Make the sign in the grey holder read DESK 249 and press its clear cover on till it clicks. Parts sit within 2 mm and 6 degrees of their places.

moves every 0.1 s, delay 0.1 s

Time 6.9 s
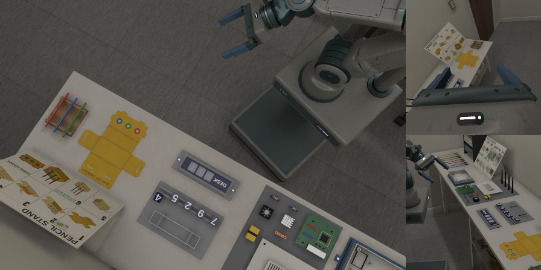C578 R512737370416551481494526596110e638682346

hold
R499503494500499500500
R497508485501497500500e497499500
R493514474503494499500e492497500
R489518464504490498500e486494503
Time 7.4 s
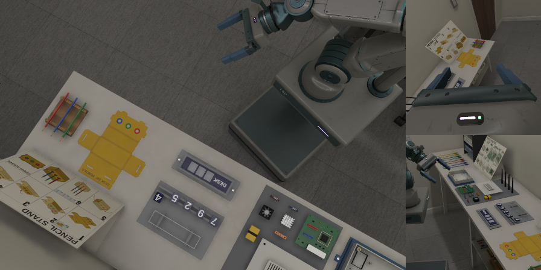C578 R511740365417552480492525597110e637682346

R489522457505486498500e482491511
R490526453506484498494e478489517
R492529451507482498500e472488519
R494530451507480498496
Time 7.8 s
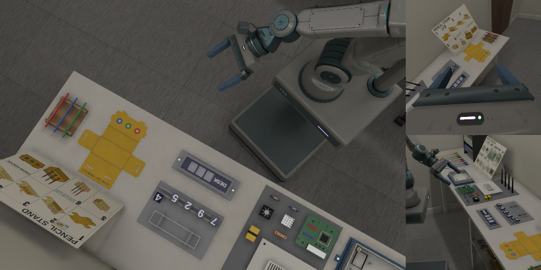C578 R506750347424557468472517595104e630679350

R494531452508479497500
R493530452508478497496
R492530451508478497500
R492530452508479497496
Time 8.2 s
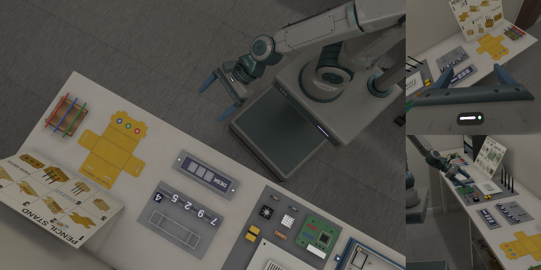C578 R503761329437563455448509585096e613674358

R492530453508479497500
R492530453507480498495
R491531454506482498500
R492531455506484498496
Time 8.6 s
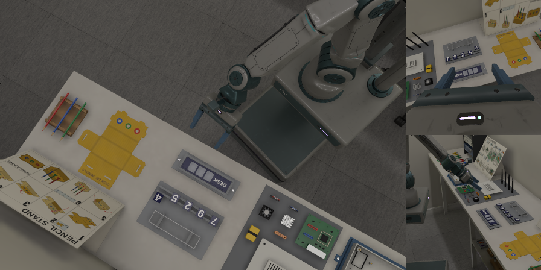C578 R499776306457572446423502563087e587674365

R491531456505488499500
R490531456503492499496
R490532456
R490533457500499500500
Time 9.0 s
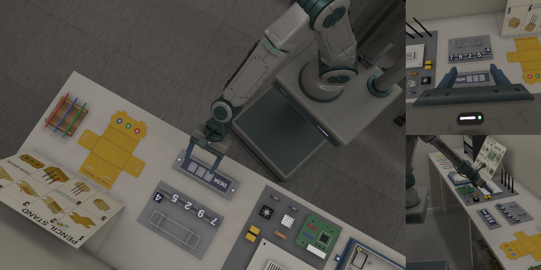C578 R496788289468576444414501551079e563682363

R489533459
R489534460e450539491
R489536461e453542488
R490538463
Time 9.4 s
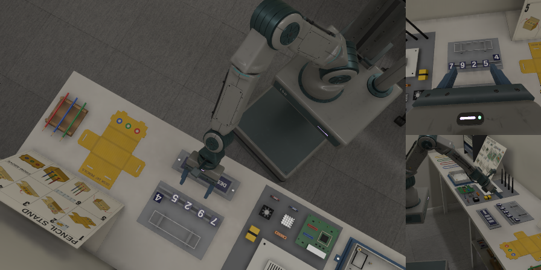C578 R491803271469577444413501549079e541696358

R491535470
R493529478
R495520487
R498512494
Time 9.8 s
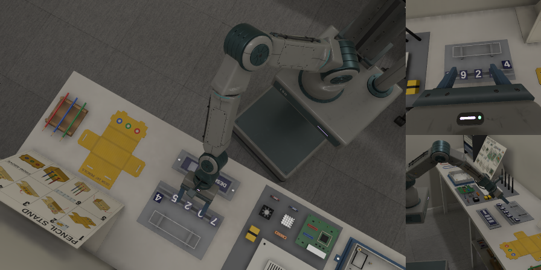C578 R488820257469577444413500549079e527713352

R499505498
hold
R500500500
R500500500
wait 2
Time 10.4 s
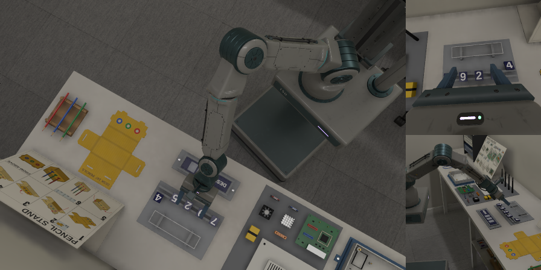C578 R487822256468577444413500550079e524717351

hold
R497508502500500500483
R493517505501500499460
R492528506501500499460
R495534504501500500488
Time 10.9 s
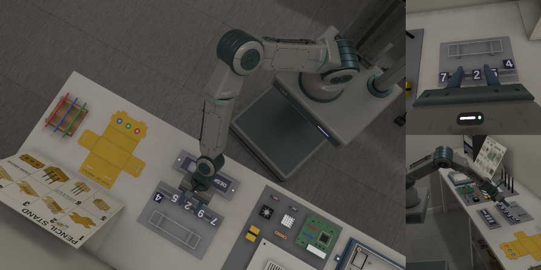C578 R486825257469577445413501550049e522720351

R497529503501500500500
R498518501
R500509500
R500505501
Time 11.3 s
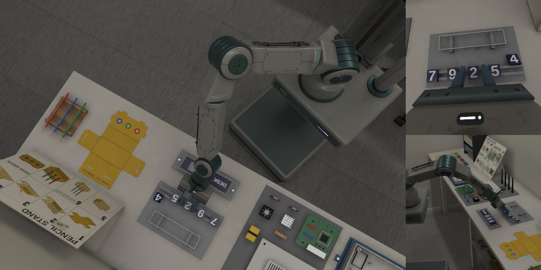C578 R485837258469578445413500549037e517730352

hold
hold
hold
R500500500500500500488
hold
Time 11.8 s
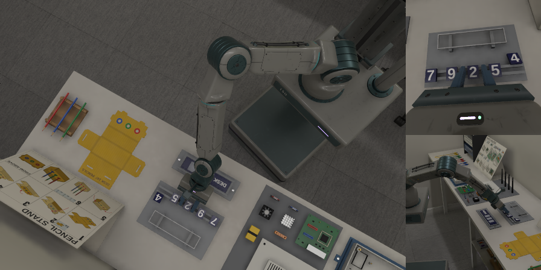C578 R485838258469578445413500549037e516731353

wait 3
R500500500500500500497
hold
hold
R502492501
R504485505
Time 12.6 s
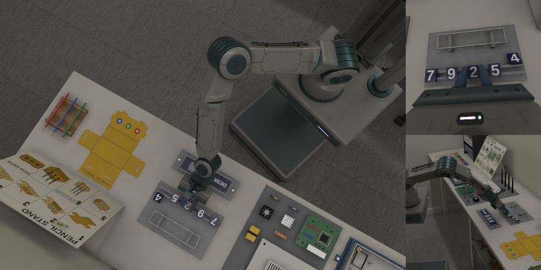C578 R485838258469578445413500549027e516732353

R511481515
R518484527
R525491537
R528499540
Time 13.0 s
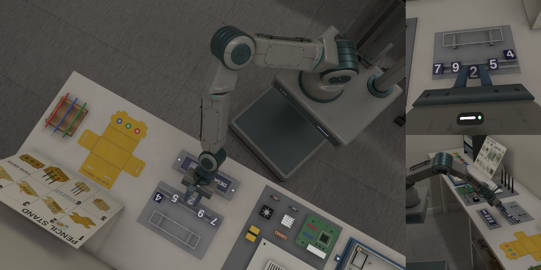C578 R488832262469578446413500549027e518725359

R524506534
R518509525
R511508515
R506505508
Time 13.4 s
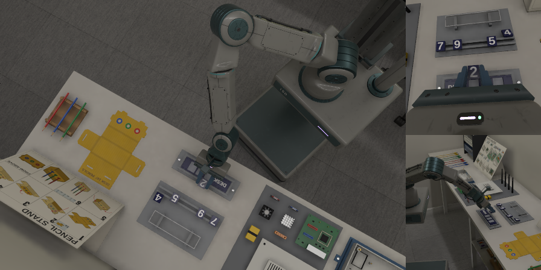C578 R499832278469578445413500549027e517727375

R502502503
hold
hold
hold
hold
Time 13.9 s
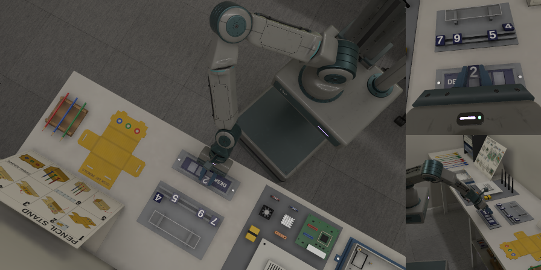C578 R501834281469578445413500549027e517728377

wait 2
R504502505
R507504510
R506505511
R504506507
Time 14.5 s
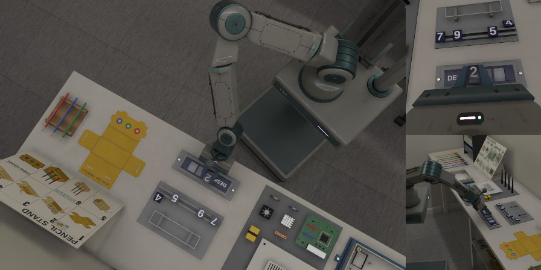C578 R503835283469578445413500549027e517729379

R503507503
R501507502
R500506501
R499504500
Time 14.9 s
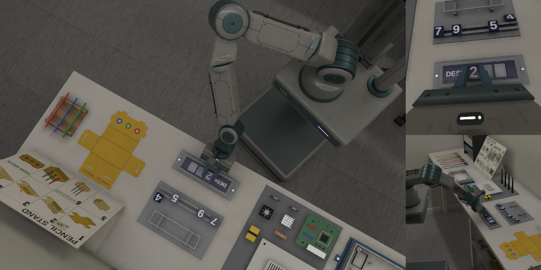C578 R504837285470578445413500549027e516732382

hold
hold
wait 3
R500500500499500501506
hold
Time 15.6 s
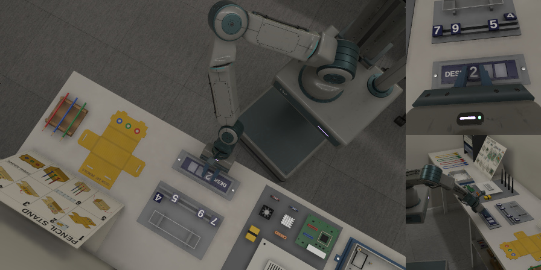C578 R504838285469578445413500549027e515733382

R501500500500500500500
hold
R500500500
hold
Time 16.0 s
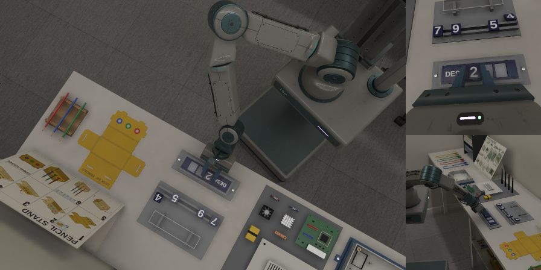C578 R504838285469577445413500549033e515734382

hold
hold
R497492498
R492484496500500500504
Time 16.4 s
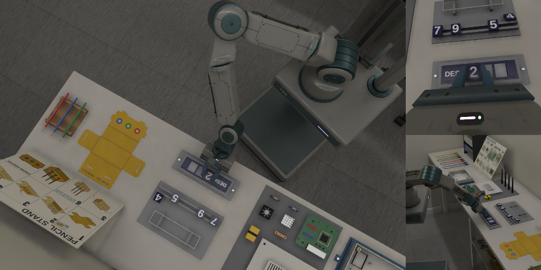C578 R504838285469578445413500549033e515734382

R480482491501500499500
R469485486502500498507
R461491481503500498500
R458496480504500498507
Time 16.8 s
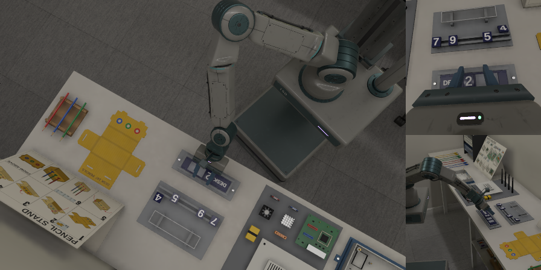C578 R496832281470579446413501549044e519724375

R460499482504500498500
R464499483503500498500
R464500483502500498505
R460501481503500499500e520506431
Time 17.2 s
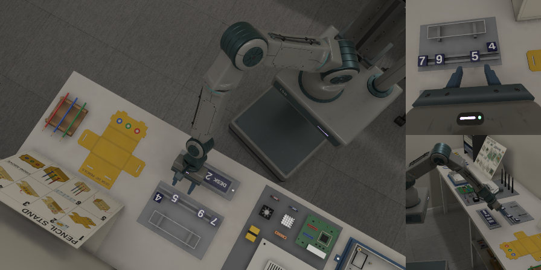C578 R478831274473582450413501549051e526715350

R459503482504500499500
R465504486
R475504490502501499500
R486504496
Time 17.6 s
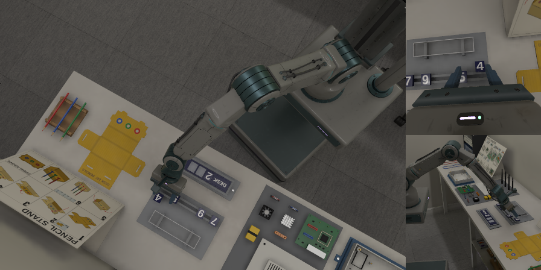C578 R462832266475585453413501549056e531720325

R494503498
R497501500
hold
hold
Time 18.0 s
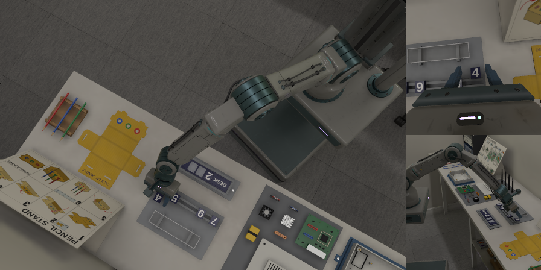C578 R458833265475585454413502550056e531724322

hold
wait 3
R499507501501499500484
R499513502501499500481
R499514502
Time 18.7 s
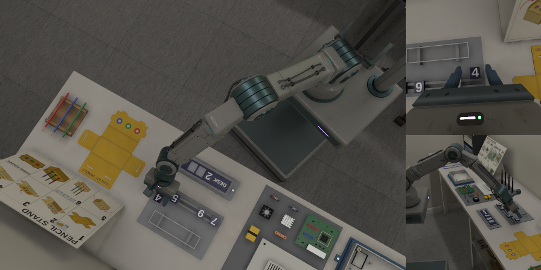C578 R458833265475585454413501550056e531725322

R499510501
R500507500
R500504500
hold
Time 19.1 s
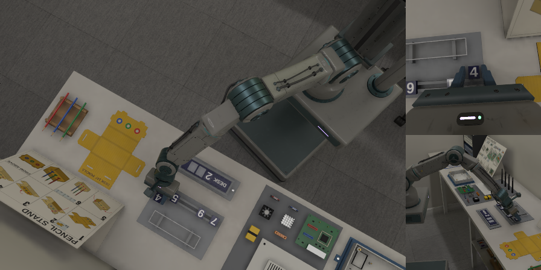C578 R457839265475586455413501549037e529728322

hold
R500500500
R500500500501500500487
hold
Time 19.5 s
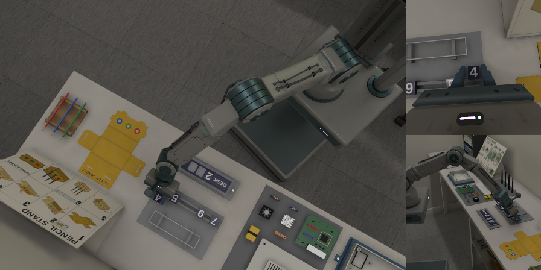C578 R457839266475586455413501549037e529728322

hold
hold
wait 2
R502494501
R505487503499500500500
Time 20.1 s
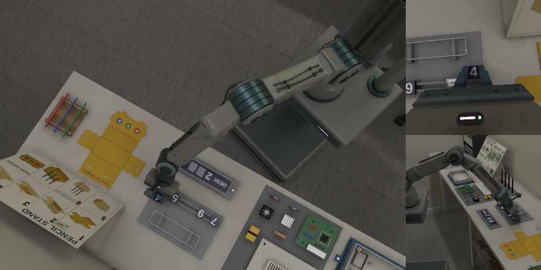C578 R457839266475586455413500549027e529728321

R513482508498500501500
R520483513496500502500
R522488514495500503500
R520494513495500503500
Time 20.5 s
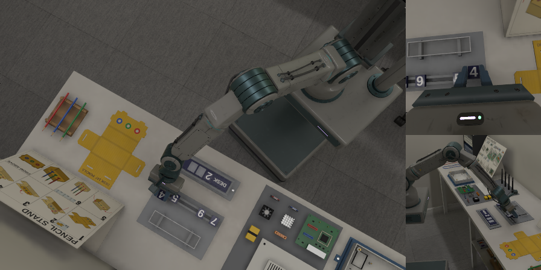C578 R462833268474584453413501549027e530720328

R519498511495500503500
R519498512495500502500
R521498514494500503500e473528581
R522497513492499504500e476539581
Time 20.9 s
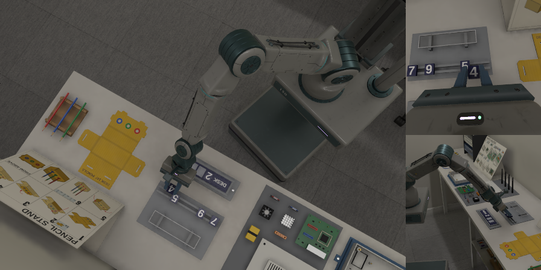C578 R471831274470579447413500550027e522719354

R522496513491500504500e483544573
R527500516491500505500e490549568
R533504519490500505500e496556567
R531505518491500504500
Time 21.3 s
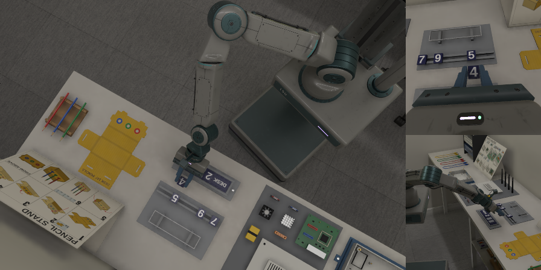C578 R482831280465571439413500549027e515737386

R525507513494500503500
R516507507
R509505504
R504503502499500500500
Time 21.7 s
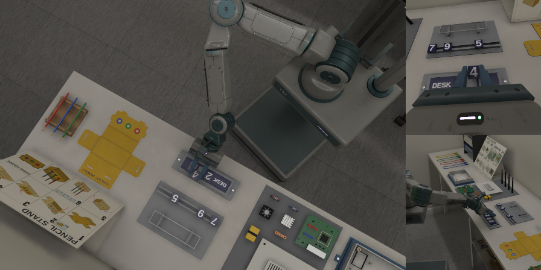C578 R493832285462563433413500549027e516753402

hold
hold
R500500500
hold
hold
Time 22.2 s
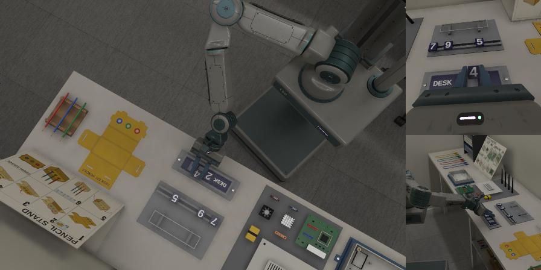C578 R494833286462563432413500549027e516755403

hold
R504501504
R508503508
R509505508500499500500
R506506505
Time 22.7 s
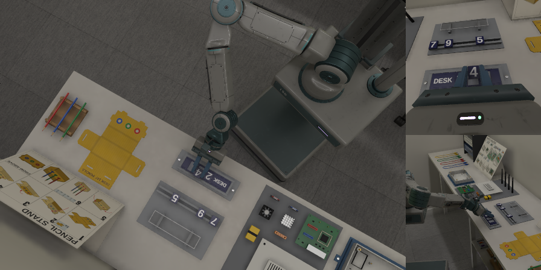C578 R495834287462563432413500549027e516755405

R503507502
R501506501
R500505501
R500504500
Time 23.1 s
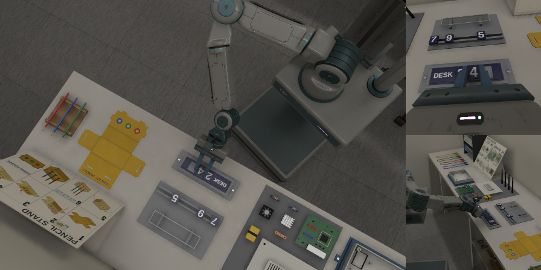C578 R497836289462563432413500549027e517758407

hold
hold
hold
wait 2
R500500500500500500506
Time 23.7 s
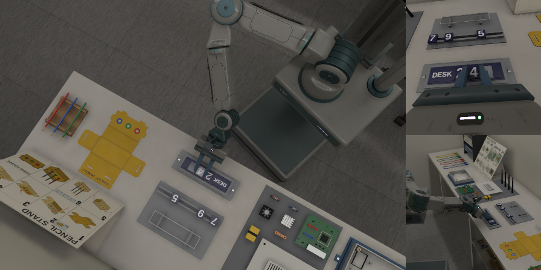C578 R497837289462563432413500549027e517759407

hold
hold
hold
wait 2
R500491497
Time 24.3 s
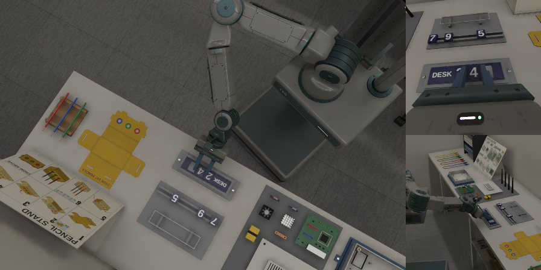C578 R497837289462563432413500549033e517759407

R500482492501500500506
R500480480503500499500
R500484468504501497513
R500490457506501496500
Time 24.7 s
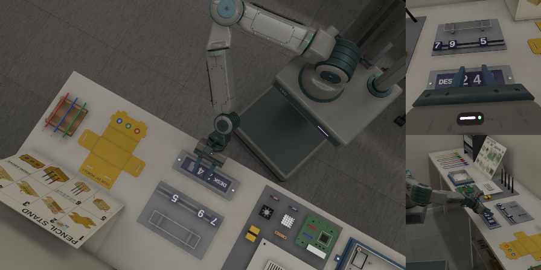C578 R497831283463565434413500549048e516752401

R500496452508501496508
R500500451509500495500
R500502452508500495500
R501501460506501497500e504487447
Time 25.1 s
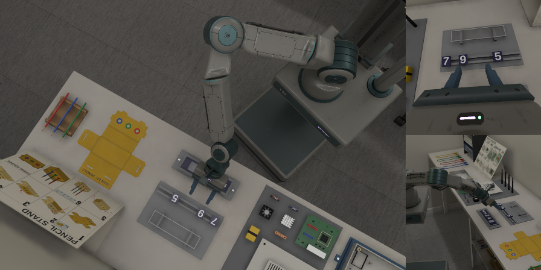C578 R496830263467575442413500550056e513739374

R501502470504501498500
R500501483502500499500
R499501491
hold
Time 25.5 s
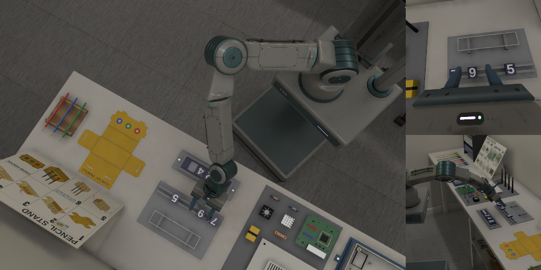C578 R496831252469578446414500550056e514735357

R500500499
hold
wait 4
R501508500501500500485
R502515499500499500481
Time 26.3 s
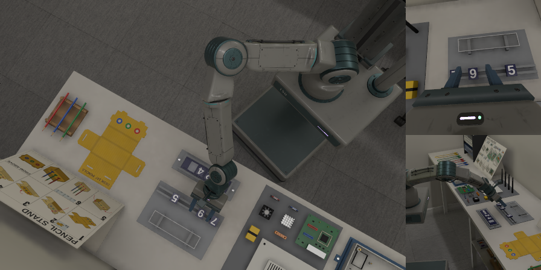C578 R496831252469578446413500550056e514735356

R502516498500499500500
R501512500
R501508500
R500505500
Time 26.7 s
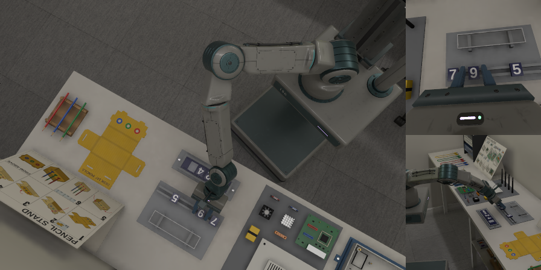C578 R497837251469578446413500549037e512740355

hold
hold
hold
R500500500500500500488
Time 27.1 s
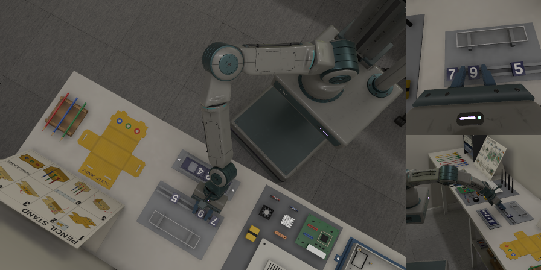C578 R497838251469578446413500549037e512741355

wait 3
R500500500500500500497
hold
hold
R500493502
R499486507
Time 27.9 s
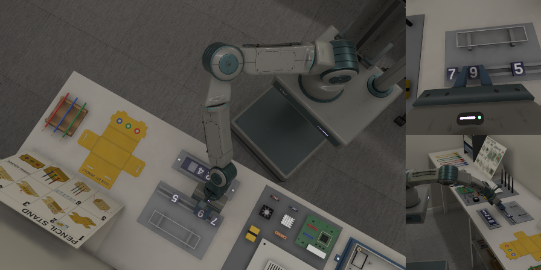C578 R497838251469578446413500549027e512741355

R495482518
R492484530
R489490541
R488496547499499500500e503492545
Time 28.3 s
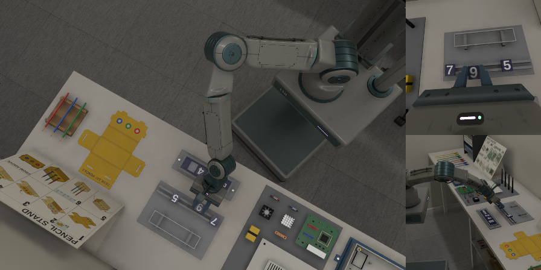C578 R495832258469578446413500549027e514734361

R487501550e503498547
R488505549
R490508539
R492509529
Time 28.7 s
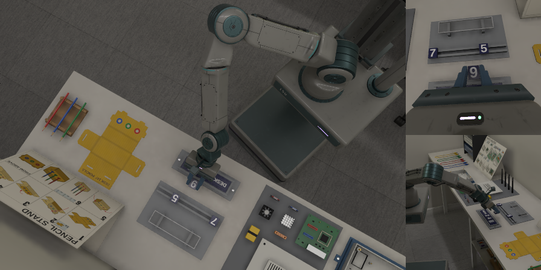C578 R490831276469578445413500549027e516732380

R495507518
R497504509
R499502503
hold
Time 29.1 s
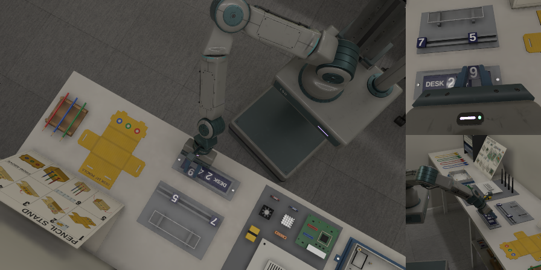C578 R488834288470578445413500549027e517733387

hold
hold
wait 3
R502500506
R504501512499500500500
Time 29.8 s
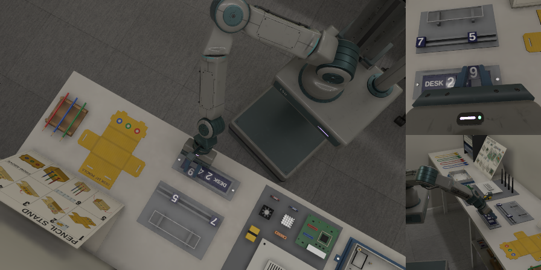C578 R488834288470578445413500549027e517733387

R503503513
R502505510
R501506505
R501506502
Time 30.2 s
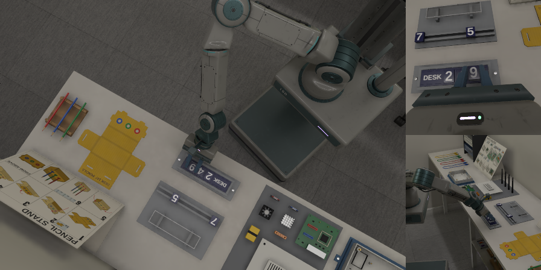C578 R489835292470577444413501549027e517735393

R500505500
R500504500
hold
hold
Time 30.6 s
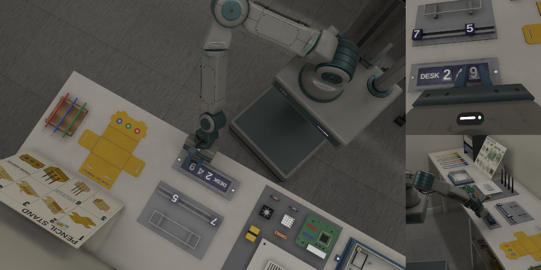C578 R489837293470577444413501549027e517737394

R500500500
hold
hold
R500500500500501500506
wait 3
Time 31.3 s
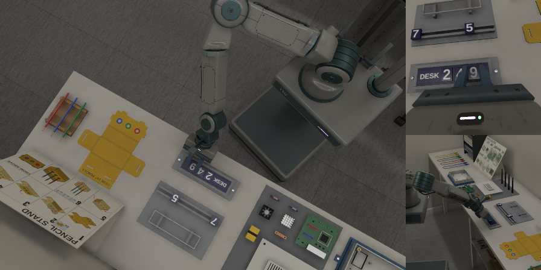C578 R489838293469577445413501550027e517738394

hold
hold
hold
hold
R499492495
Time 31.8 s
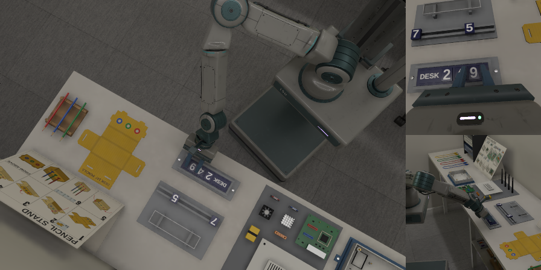C578 R489838293469577444413501549033e517738394

R497483488500501501505
R493482476500510501500
R489486466500520501509
R488491461500528501500
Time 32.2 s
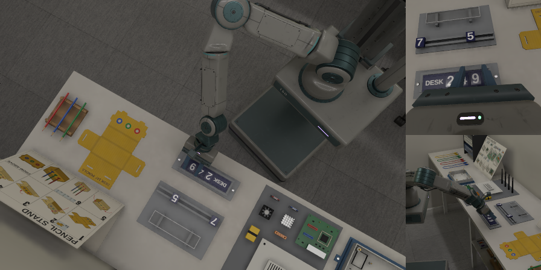C578 R487832288465577446416500554038e516734389

R487494462499532501507
R488498465499534501500
R489500467500534501508
R490500469500534502500e500519436
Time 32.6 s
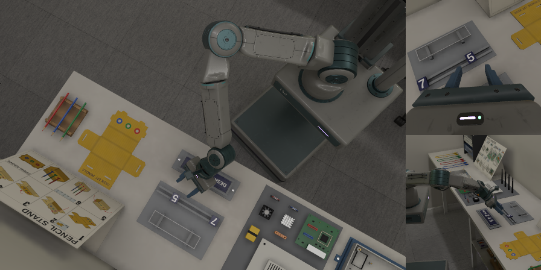C578 R482830274447577463442500582054e511741368

R491500470500534502508
R492501471500534502500
R492501470500534501504
R493502469500532501500
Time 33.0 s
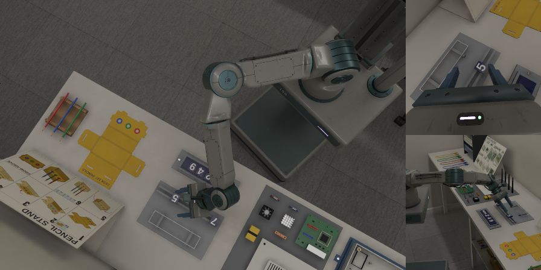C578 R477830259434575497494498600070e513749340

R493503468500530501500
R494503470501526502500
R495503473501520501500
R497503480500513501500
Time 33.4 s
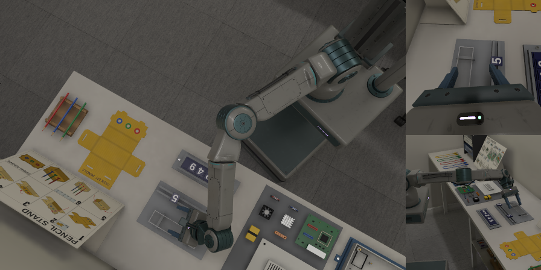C578 R474831247437574524534498594074e525761313

R498502489500506501500
R498501495500502501500
hold
hold
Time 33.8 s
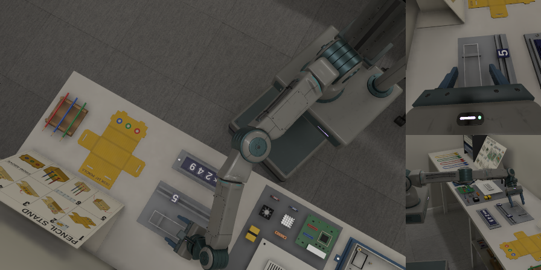C578 R473832240442573535549498587074e534768300

hold
hold
hold
hold
R499506500499500500484
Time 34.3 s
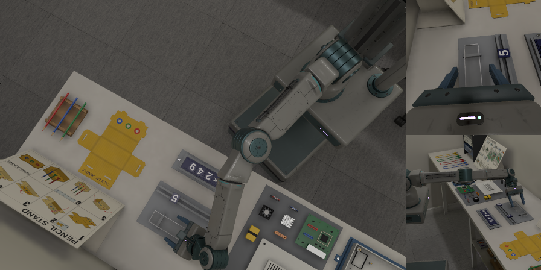C578 R473832239441573534549498587074e534768300

R498513499499500500481
R498514499
R499510499
R499506500
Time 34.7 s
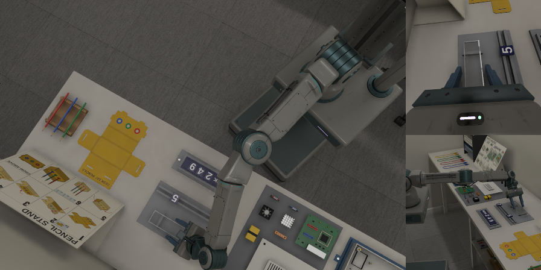C578 R472836239441574534549499587055e535771300

R499504500
R500502500
hold
hold
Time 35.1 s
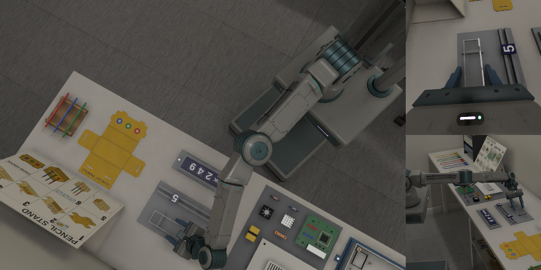C578 R472838239441574534549499587055e536772299

hold
R500499500500500501481
hold
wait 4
R501494503
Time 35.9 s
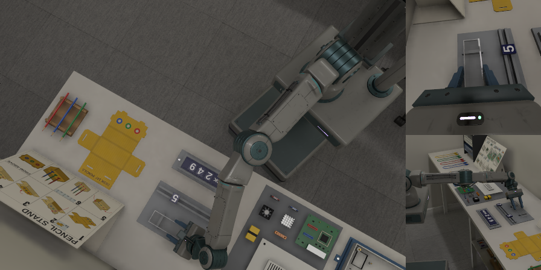C578 R472838239441573534549500587045e535772299

R503487506
R508483515
R514484525e473476534
R519488535500500499500
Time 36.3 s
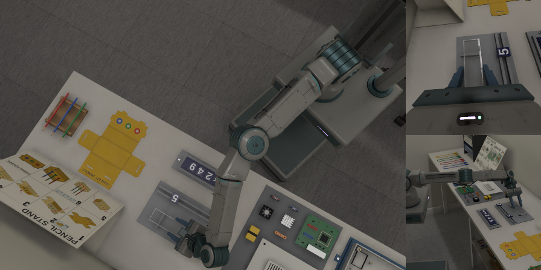C578 R473834241440573534549500587045e531767304

R522492540
R524496542
R525499543
R524501543
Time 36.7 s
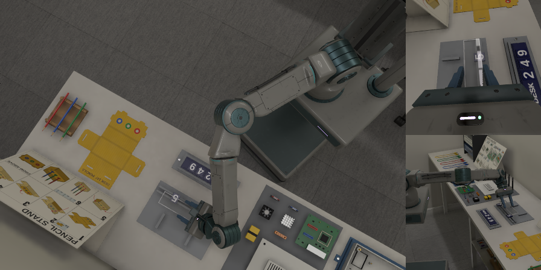C578 R483830258440573533548500588045e520757321

R524503543e487490533
R524506542e488496532
R523508540
R519509534
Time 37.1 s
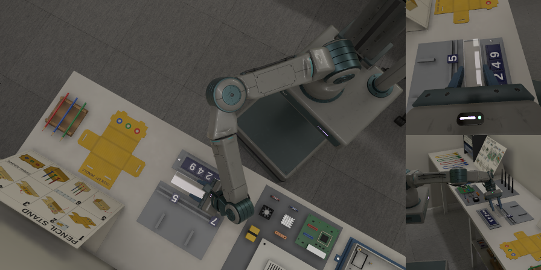C578 R493831276441573533548500587045e514752336

R514508525
R509506515
R505504508
hold
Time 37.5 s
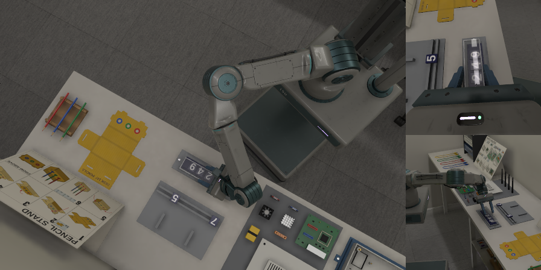C578 R500834287441574534549499587045e512751343

hold
hold
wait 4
R500503501
R500506501499500500500
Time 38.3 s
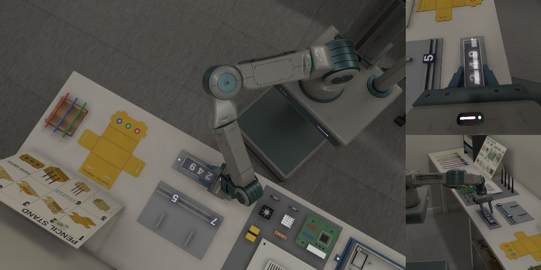C578 R500835288441574534549499587045e512751343

R500506501
R500505501
R500504501
R500504500
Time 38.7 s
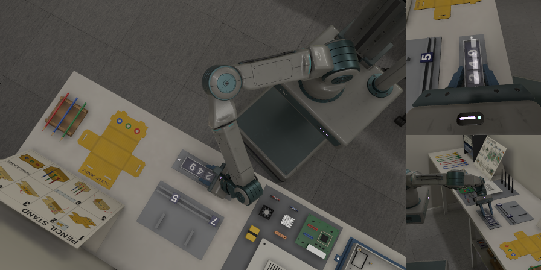C578 R500837289441574533549500587045e512752343

R500504500
R500504500
R500506500500500499500
R500508500
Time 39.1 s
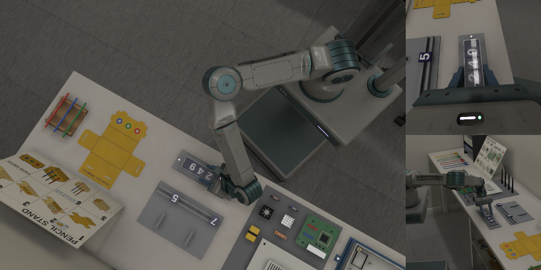C578 R500838289441574533549500587045e512753343

R500509500
R500511500
hold
hold
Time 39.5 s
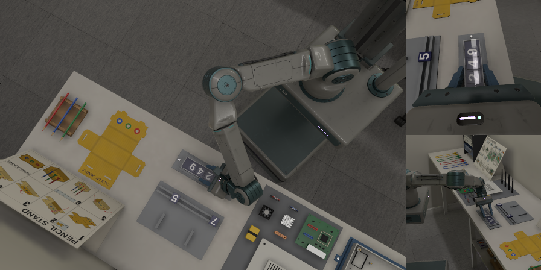C578 R500838289441573534549499587045e512753342

hold
R500505500
R500501500e498502506
R500500500
R500500500499500499510
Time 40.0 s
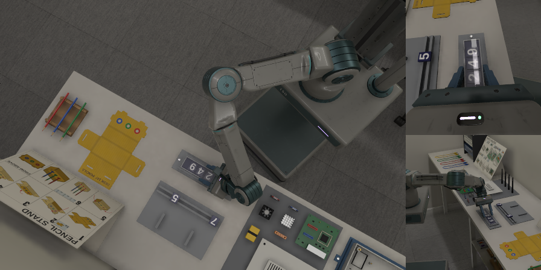C578 R500838289441574534549499587045e512754343

R500500500500500500509
R500499500500500500500
R501493501
R502485501500500500512
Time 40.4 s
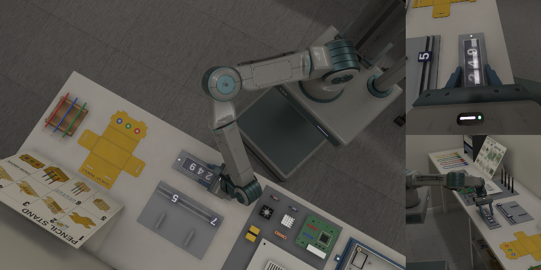C578 R500838289442574534549499587054e512754343

R505475502
R509467504500500500532
R515462506e508463506
R519461507500500500515e512458504
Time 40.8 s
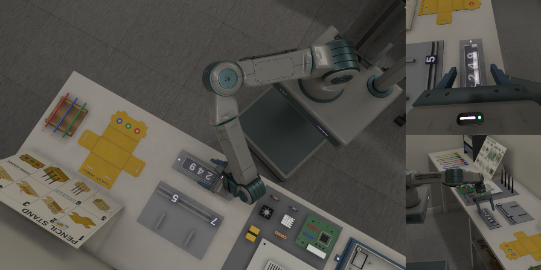C578 R502828289442574533549499587088e512747345

R520465507e516455501
R518471508500500500507e515463502
R513479506e510476503
R509487504
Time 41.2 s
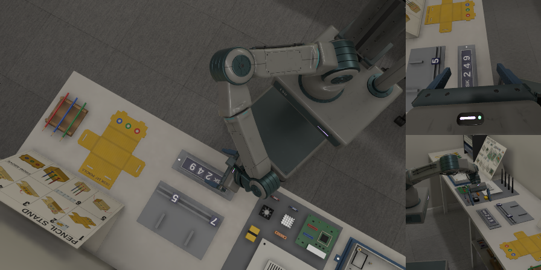C578 R510814293441574533549500587110e518729346

R504494502
hold
hold
R500500500
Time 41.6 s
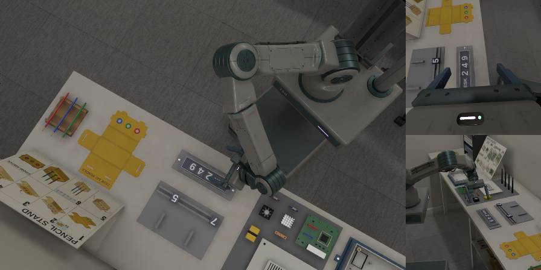C578 R512810294441574533549500587110e520726347

hold
hold
hold
hold
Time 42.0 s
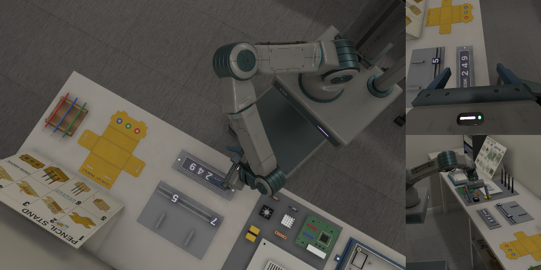C578 R512810294441574533549499587110e520726347

hold
hold
hold
hold
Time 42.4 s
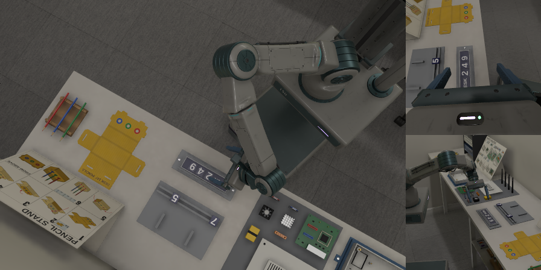C578 R512810294441574533549499587110e520726347

done
